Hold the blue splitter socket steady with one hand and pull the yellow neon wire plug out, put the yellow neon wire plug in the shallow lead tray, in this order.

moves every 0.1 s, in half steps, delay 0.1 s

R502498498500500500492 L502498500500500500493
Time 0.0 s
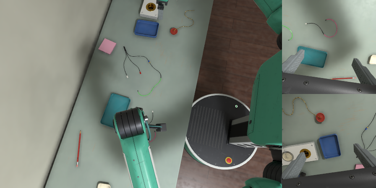C574 R517692404500600500475500403110e600664437 L485686263500600499474499403110e512658179

R498506488500504500500 L511506512503504504500e500492500
R490520473500512500486e485492495 L523518534506510509482e497486505
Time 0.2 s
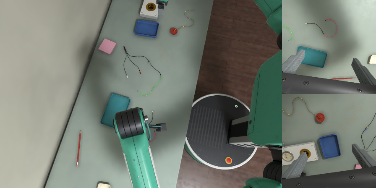C574 R517692404500600500474500403102e600664437 L485686264500600500474500403103e512658179

R483536457500518500500e476494491 L538532555509518512500e493498516
R476548446500524500486 L548544576511524516488
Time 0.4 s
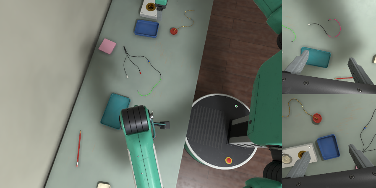C574 R515695400500600500469500405088e599664437 L488689268496600502470501405090e512656179

R473556438500528500500 L554548585514526520500
R472556436500530500487 L557548588516528519488
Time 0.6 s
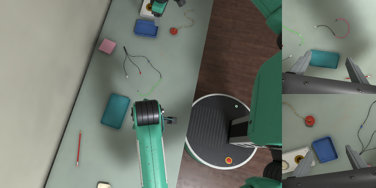C574 R513701394500600500460500408074e596664435 L493694277490599507461502408078e511658182

R472556434500528502500 L559548588516528519500
R472554434500528502486 L559548588514528520489
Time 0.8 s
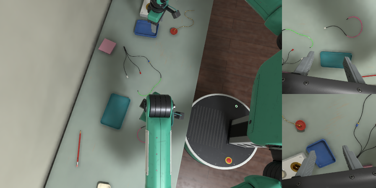C574 R509707388501600500450500413061e591667433 L499699286484598514451504413066e509661187

R472556436500528500500 L559548588515528521500
R472556436500528500486 L557546588517528521488
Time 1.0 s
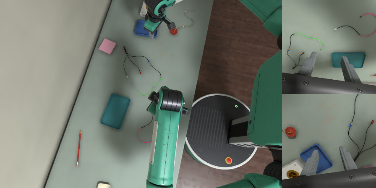C574 R506713381500600500442500419047e587670430 L505704296478596520442504418055e507664192

R475556438500528502500 L557548588516526519500
R475554440500530502493 L559548588514526520489
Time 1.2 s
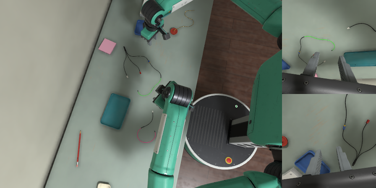C574 R503720374500600500434501425033e582673427 L510710306474592528434504425043e506668199

R479556449500528500500 L552546585514528520500
R483554459500524500500 L543544581516528519500
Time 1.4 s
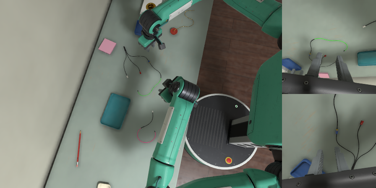C574 R501726368500600501426501433026e578676423 L516715315470589535427502432032e505672207

R490556469500522502500 L524544575516524517500
R492558483500522502500 L506544568515522513500
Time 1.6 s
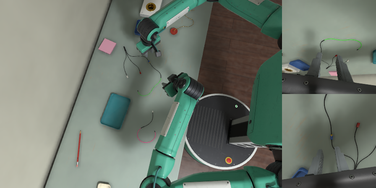C574 R499732364501600501420501440026e575680420 L520720324468585543420501440032e505677213

R498552492498516500500 L491538555512516510500
R502538498498512500500 L485528538509512506500
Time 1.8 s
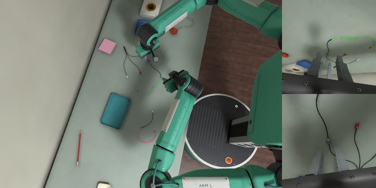C574 R498738363500600500416500446026e574683418 L520725331468581549416500446032e505681217

R502520500 L488516519
R502506498 L495504505502502502500
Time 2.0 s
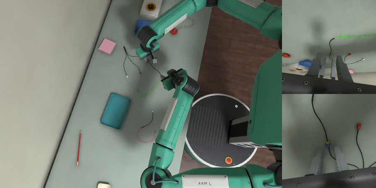C574 R498742363500600500414500449026e574685418 L518728334469579552414500449032e506683219

hold
hold
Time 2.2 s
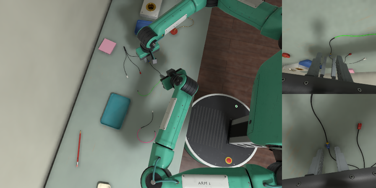C574 R498742363500600500414500449026e574685418 L518728335469579553414500449032e506684219

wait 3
R502496498 L501496496
hold
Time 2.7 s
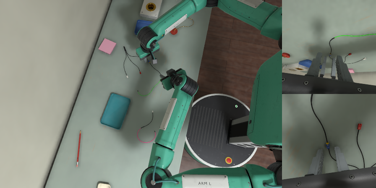C574 R498742363500600500414500449026e574685418 L518728335469579553414500449032e506684219

R502496498
hold
L502498500
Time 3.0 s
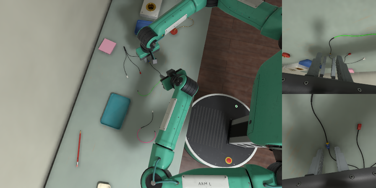C574 R498742363500600500414500449026e574685418 L518727335469579553414500449032e506684218

hold
R504502499
R504506499502500502500
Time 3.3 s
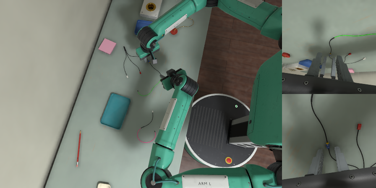C574 R498742363500600500414500449026e574685418 L518727335469579553414500449032e506684218

R502508500
R502508500
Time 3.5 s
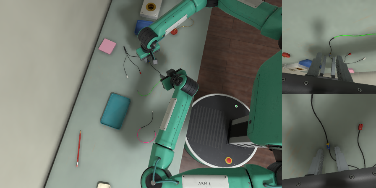C574 R499743363499600501414500449026e574686418 L518727335469579553414500449032e506684218

R502508500
R502508500
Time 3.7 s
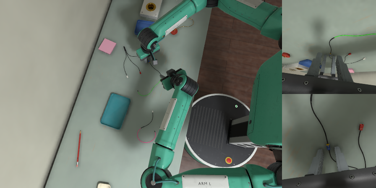C574 R499744363500600501414500449026e574686418 L518727335469579553414500449032e506684218

R502506500
R502506498
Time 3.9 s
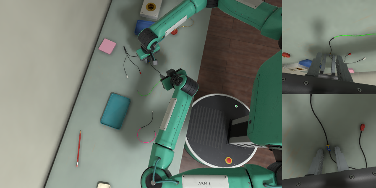C574 R499745363500600501414500449026e575687418 L518727335469579553414500449032e506684218

R502506498
R502510498
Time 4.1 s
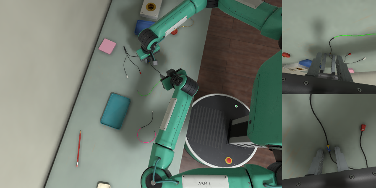C574 R499746363499600501414500449026e575687418 L518727335469579553414500449032e506684218

R502498498
hold
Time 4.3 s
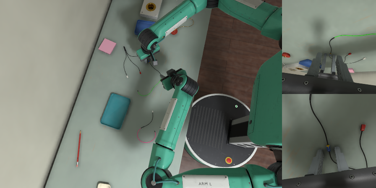C574 R499746363499600501414500449026e575687418 L518727335469579553414500449032e506684218

hold
R502498500
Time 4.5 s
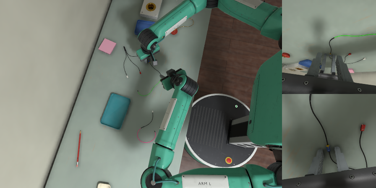C574 R499746363500600501414500449026e575687418 L518728335469579553414500449032e506684218

hold
hold
R502498498500500500496
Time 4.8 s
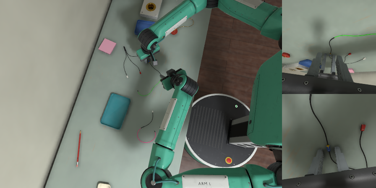C574 R499746363499600501414500449026e575687418 L518727335469579553414500449032e506684218

R501496496500500500491
hold
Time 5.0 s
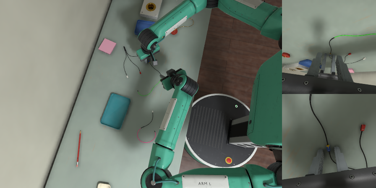C574 R499746363500600500414500449017e575687418 L518727335469579553414500449032e506684218

hold
R502498498500498500483
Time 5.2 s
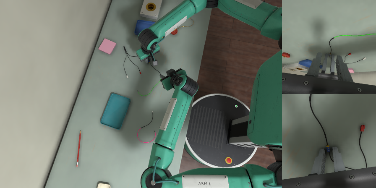C574 R499745362500600500414500449017e574687418 L518727335469579553414500449032e506684218

hold
R502500500500500500500
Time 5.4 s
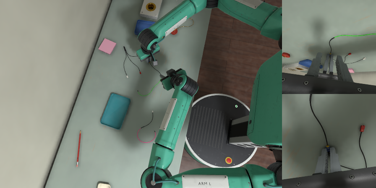C574 R499745362500600500414500448006e574687418 L518727335469579553414500449032e506684218

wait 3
R500494500497500496500 L493506507500500500497
R500490500491500494500 L483514518500500500494
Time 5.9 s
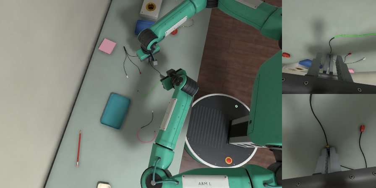C574 R499745362500600500414500449006e574687418 L518727335469579553414500449032e506684218

R502488498481500490500 L474522530
R504492497475500487500 L467528539500498500496
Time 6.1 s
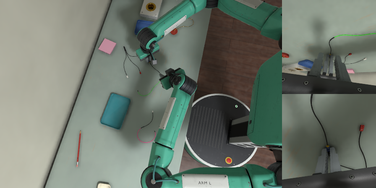C574 R498745363502600497414500449006e574687417 L516729337469579553414500449026e506684220

R504496497470500484500 L464532542
R502496498470500482500 L464530542
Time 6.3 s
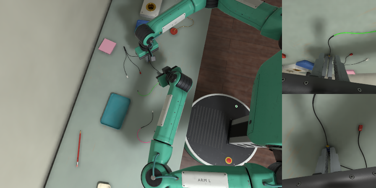C574 R499744362507599488414500449006e575687418 L513732341468579552414500449022e506685223

R502496498474500485500 L467524537
R501494496479500488500 L474520534
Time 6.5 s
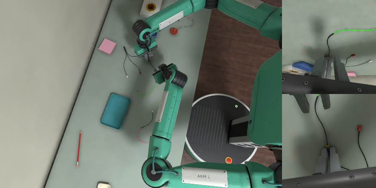C574 R499744362514596477414500449006e575689417 L509736345468579552414500449022e507687227

R503496495488500492500 L480516531
L481512528
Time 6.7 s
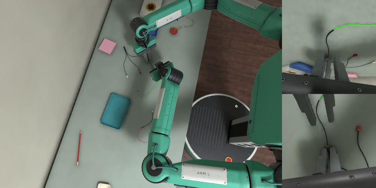C574 R499743362518594470414500449006e575690417 L505738349468579552414500449022e507687230

R502498498 L488506523
L493504514
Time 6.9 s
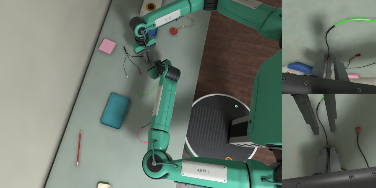C574 R499743362520593468414500449006e575690416 L503740353468579552414500449022e507688233

hold
hold
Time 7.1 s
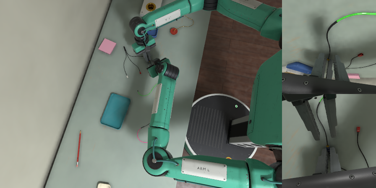C574 R499743362520593468414500449006e574690416 L502740355468579552414500448022e508688235

L502498498
hold
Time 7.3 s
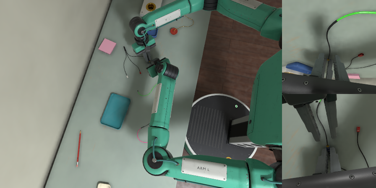C574 R499743362520593468414500449006e574690416 L502741355468579552414500449022e508688235

L500498500502500500497
L499502504
L495506507500500500495
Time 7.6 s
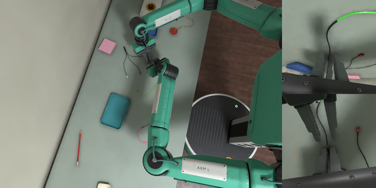C574 R499743362520593468414500449006e574690416 L502741355468579553414500449019e508688235

L496506509
L495506507
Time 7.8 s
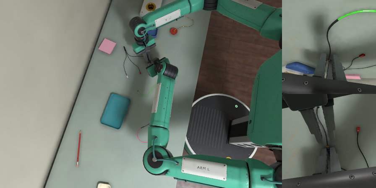C574 R499743362520593468414500449006e574690416 L501741356468579553414500449014e508689236

L499504504
hold
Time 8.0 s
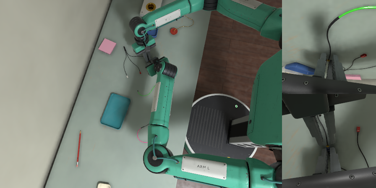C574 R499743362520593468414500449006e574690416 L501742357469579553414500449014e508689237

L500498500
hold
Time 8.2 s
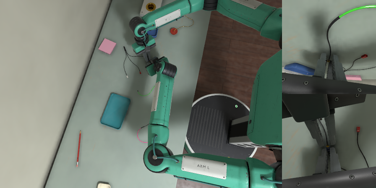C574 R499743362520593468414500449006e574690416 L501743357468579553414500449014e508689237

hold
hold
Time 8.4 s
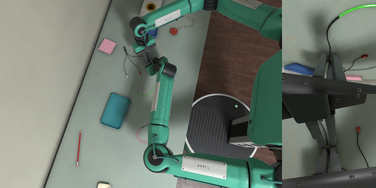C574 R499743362520593468414500449006e574690416 L500743358468579553414500449014e508689237

L502498498
L502500498500500502486
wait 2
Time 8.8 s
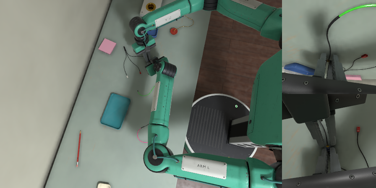C574 R499743362520593468414500449006e574690416 L500743358468579553414500449013e508689237

L502498500
hold
L502498498
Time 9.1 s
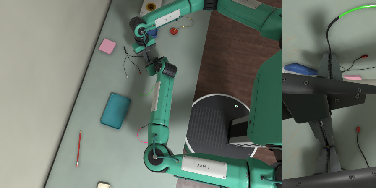C574 R499743362520593468414501449006e574690416 L500743358468579553414499448005e508689237

L503496495
L505496493
L506494491
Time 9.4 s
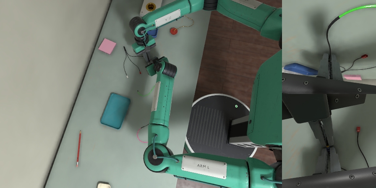C574 R499743362520593468414500449006e574690416 L500743357468579553414499448005e508689237

L508494488
R500498502500500502500 L508492488
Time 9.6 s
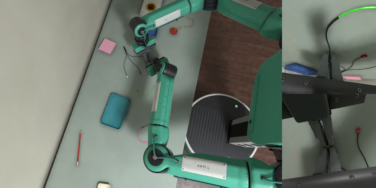C574 R499743362520593468414501448006e574690416 L501743357468579553414499448005e508689237

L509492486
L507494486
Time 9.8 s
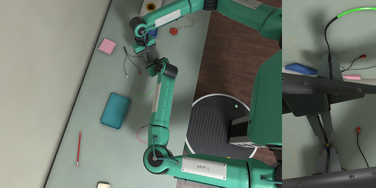C574 R499743362519593468414500448006e575690416 L501742356468579553414499448005e508689236

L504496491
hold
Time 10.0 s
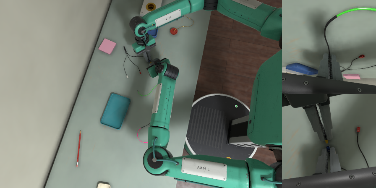C574 R499743362519593468414500448006e575690416 L502742355468579553414499449005e508689235

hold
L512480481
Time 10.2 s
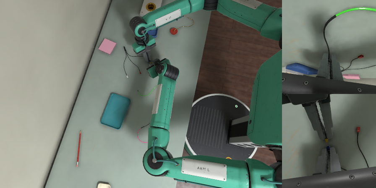C574 R499743362519593468414500448006e575690416 L502742354468579553414499449006e508689234

L522460461
L531442443502500498500
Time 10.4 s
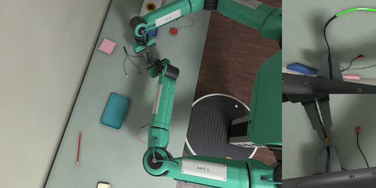C574 R499743362519593468414500448006e575690416 L503740353468579553414499449005e508688233

L534432436
L532426436500496498500
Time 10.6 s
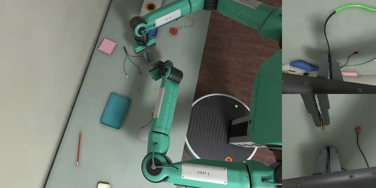C574 R499743362519593468414500448006e575690416 L506735348468578553414500449005e506685228

R502500498502500502500 L525424444498488498500e493470467
R502500500511500506500 L518426451495478495500
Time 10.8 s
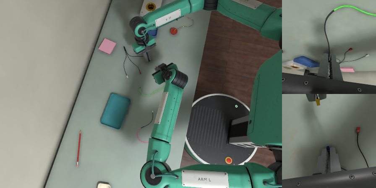C574 R499743362519593468414500448006e575690416 L510727341468578553415501448005e505682222

R502500500520500510500 L514430458494470493500
R500500500526500515500 L510428461494464493500
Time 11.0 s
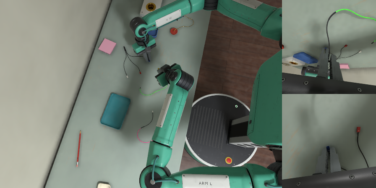C574 R499744362518594471414500448006e575689417 L512719336466580550419501442005e505679220

R500500500530500518500 L508424462493462493500
R500500500531500520500 L506424462493464493500
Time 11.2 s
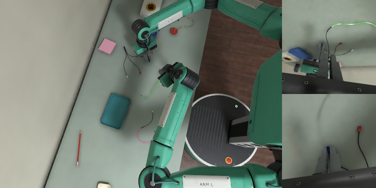C574 R499744362513597480414500448006e575688417 L513712332462581544427502432005e504674221

R500500500530500518500 L506424462495464495500
R502504500521500512500 L502430463495464495500
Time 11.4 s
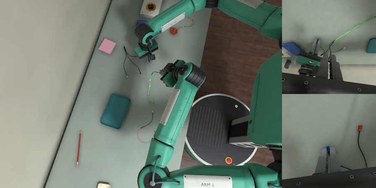C574 R499744362505599491414500448006e575687418 L513704328458583536437502423005e503669223

R502506498 L499440464493462493500
R502504498502500502500 L488458464493462493500e497456505
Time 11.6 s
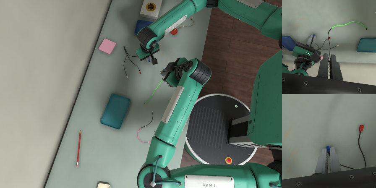C574 R499745362500600499414500448006e574686418 L514696324455584530447502415005e503665224

R502500498502500500520e497506496 L478476464494464493500e498454492
Re495498497 L461502461498464492500e499478478
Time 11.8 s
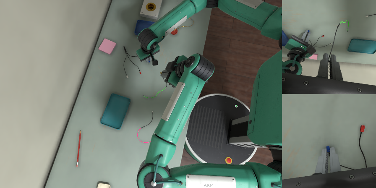C574 R499745362500600500414500448006e574686418 L513692321454586521460501409005e502660225

R502498498500500500500 L447526460500464492500
L435552460500466492500
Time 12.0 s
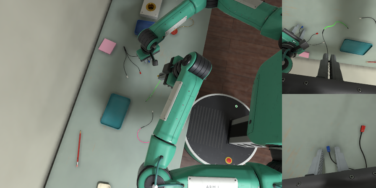C574 R499745362500600501414500448026e574686417 L509691317454588514472501404005e502657223

R502496498 L429564464499468494500
R502482500 L428570466499468494500
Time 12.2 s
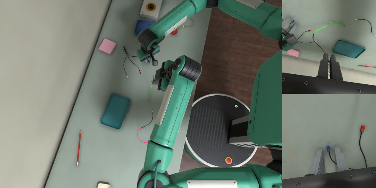C574 R499745362500600501414500448026e574686418 L502697313456589509485502401005e502660220

R502466500 L428570468501468494500
R501450504 L428570468501470494500
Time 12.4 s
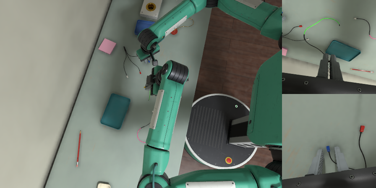C574 R499744362500600501414500448026e574686418 L494704309457590503496502400005e503663217

R500440512500500500506 L428570468501470494500
R501428533 L430572468501470494500
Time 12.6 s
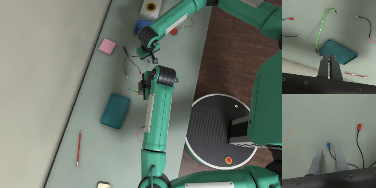C574 R499739363500600501414500448026e574684418 L486712306460591498508502400005e503667215

R501424553500500500508 L430570468501468494500
R501420565 L430568468501468496500
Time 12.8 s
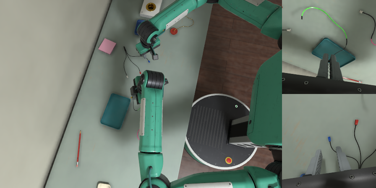C574 R499732366500600501414500448032e575680420 L479720302463593494519501402005e504671213

R501426563 L433566471501470496500
R500442549 L448552476501478496500
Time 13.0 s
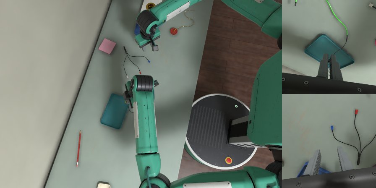C574 R498724373499600501414500448038e577676423 L471727299466593490531501405005e504675213

R501460533 L466534485499486496500
R501480516 L484516491
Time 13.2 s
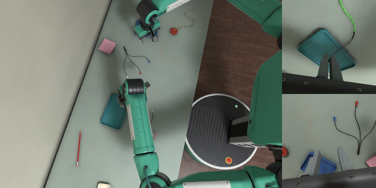C574 R498718379500600500414500448038e579673425 L465734296469594487540500408005e505677213

R501492504500500500503 L497504496500498500500
R502498498
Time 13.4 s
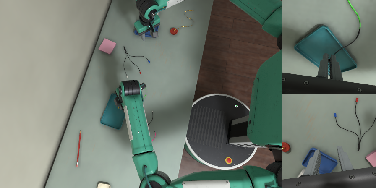C574 R498715381500600500414500448038e580672425 L463736295470594485542499409005e505678214

hold
hold
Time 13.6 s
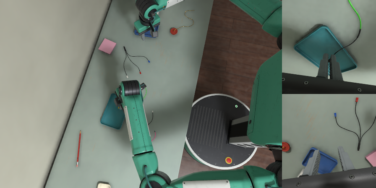C574 R498715381500600500414500448041e580672425 L463736295470594486542500409005e505678214

hold
L489508494
L477520488
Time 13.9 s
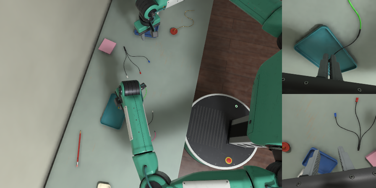C574 R498715381500600500414500448041e580672425 L462736295470594486542500409005e505678214

L475528487
L477526488
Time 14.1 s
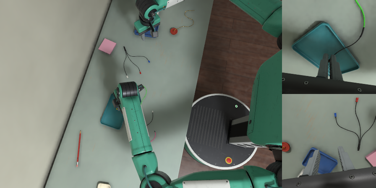C574 R498715381500600500414500448041e580672425 L459739294470594485542500409005e505679214

L488518492
L497512496
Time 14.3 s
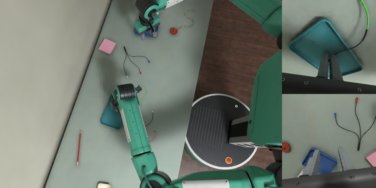C574 R498715381500600500414500448041e580672425 L457742293470594486542500409005e505680214

hold
hold
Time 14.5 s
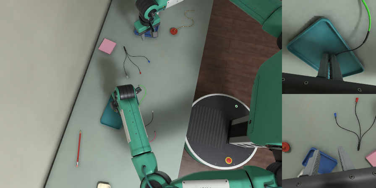C574 R498715381500600500414500448041e580672425 L457743293470594486542500409005e505681214

R502498500
hold
L502498500500500500525
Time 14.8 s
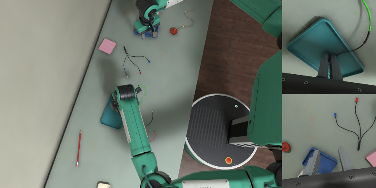C574 R498715381500600500414500448041e580672425 L457743293470594486542500409005e505681214

hold
L502496498
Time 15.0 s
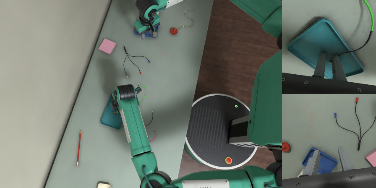C574 R498715381500600500414500448041e580672425 L457743293470594486542500409026e505681214

L502482498
L502464498
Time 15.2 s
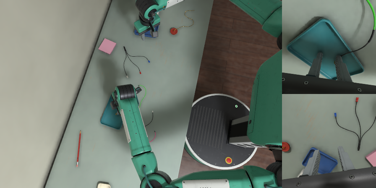C574 R498715381500600500414500448041e580672425 L457743293470594485542500409030e505681214

L506442501
L513424503500500500508e496474499
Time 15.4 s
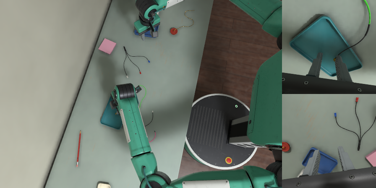C574 R498715381500600500414500448041e580672425 L457738293470594485542500409030e505679214

L524410509e495470503
L533406512500500500503
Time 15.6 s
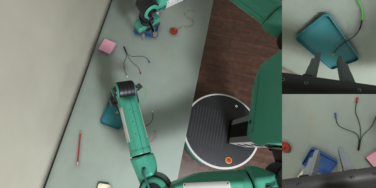C574 R498715381500600500414500448041e580672425 L459730293470594486542500409038e505676213

L529424512
L520448508
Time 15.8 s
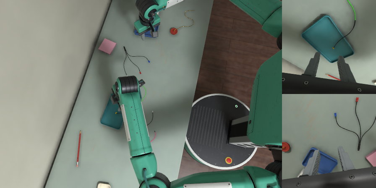C574 R498715381500600500414500448041e580672425 L462720295469594486542500409040e504672213

L511476502
hold
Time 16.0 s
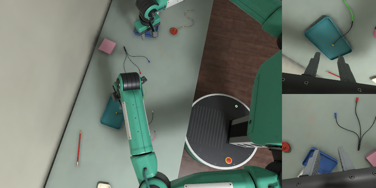C574 R498715381500600500414500448041e580672425 L464716296470594486542500409040e503670214

L502498498
hold
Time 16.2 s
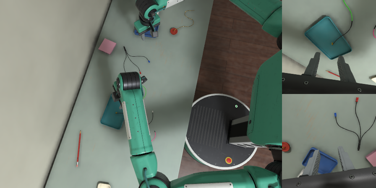C574 R498715381500600500414500448041e580672425 L464716296470594486542500409040e503669214

hold
hold
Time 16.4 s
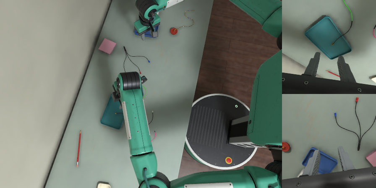C574 R498715381500600500414500448041e580672425 L464715296470594486542500409040e503669214

L502500498
hold
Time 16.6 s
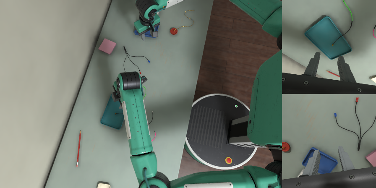C574 R498715381500600500414500448041e580672425 L464715296470594486542500409040e503669214

hold
hold
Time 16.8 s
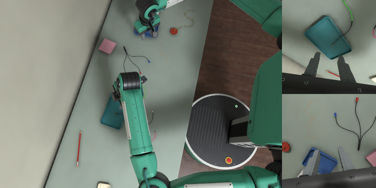C574 R498715381500600500414500448041e580672425 L464716296470594486542500409040e503669214

hold
hold
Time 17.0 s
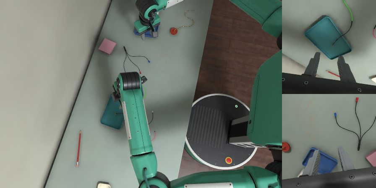C574 R498715381500600500414500448041e580672425 L464716296470594486542500409040e503669214

hold
hold
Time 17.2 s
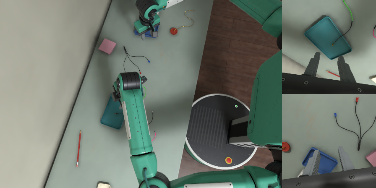C574 R498715381500600500414500448041e580672425 L464716296470594486542500409040e503669214

hold
hold
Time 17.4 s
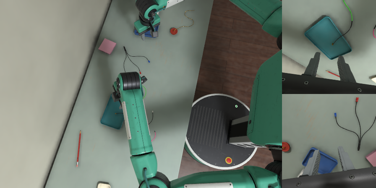C574 R498715381500600500414500448041e580672425 L464716296470594486542500409040e503669214

hold
hold
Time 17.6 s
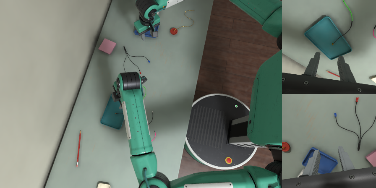C574 R498715381500600500414500448041e580672425 L464716296470594486542500409040e503669214

hold
hold
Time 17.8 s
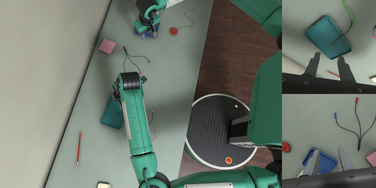C574 R498715381500600500414500448041e580672425 L464716296470594486542500409040e503669214

hold
hold
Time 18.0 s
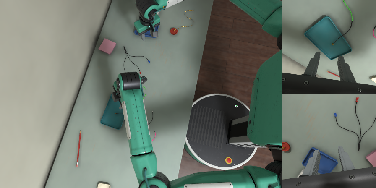C574 R498715381500600500414500448041e580672425 L464716296470594486542500409040e503669214

hold
hold
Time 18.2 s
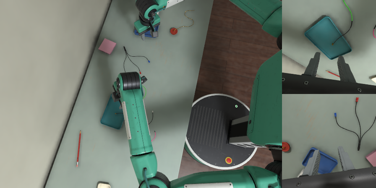C574 R498715381500600500414500448041e580672425 L464716296470594486542500409040e503669214

hold
hold
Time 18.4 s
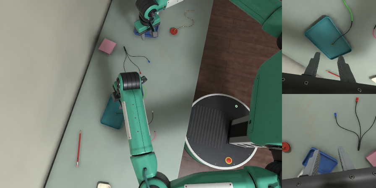C574 R498715381500600500414500448041e580672425 L464716296470594486542500409040e503669214

hold
hold
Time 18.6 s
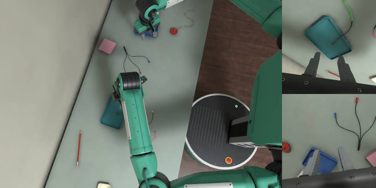C574 R498715381500600500414500448041e580672425 L464716296470594486542500409040e503669214

hold
hold
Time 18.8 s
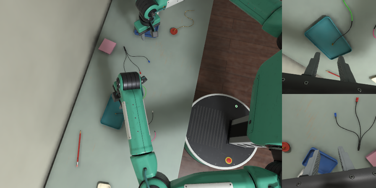C574 R498715381500600500414500448041e580672425 L464716296470594486542500409040e503669214

hold
hold
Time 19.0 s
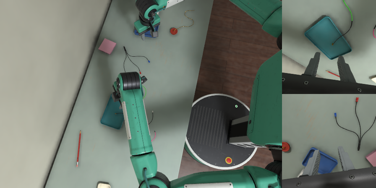C574 R498715381500600500414500448041e580672425 L464716296470594486542500409040e503669214

done
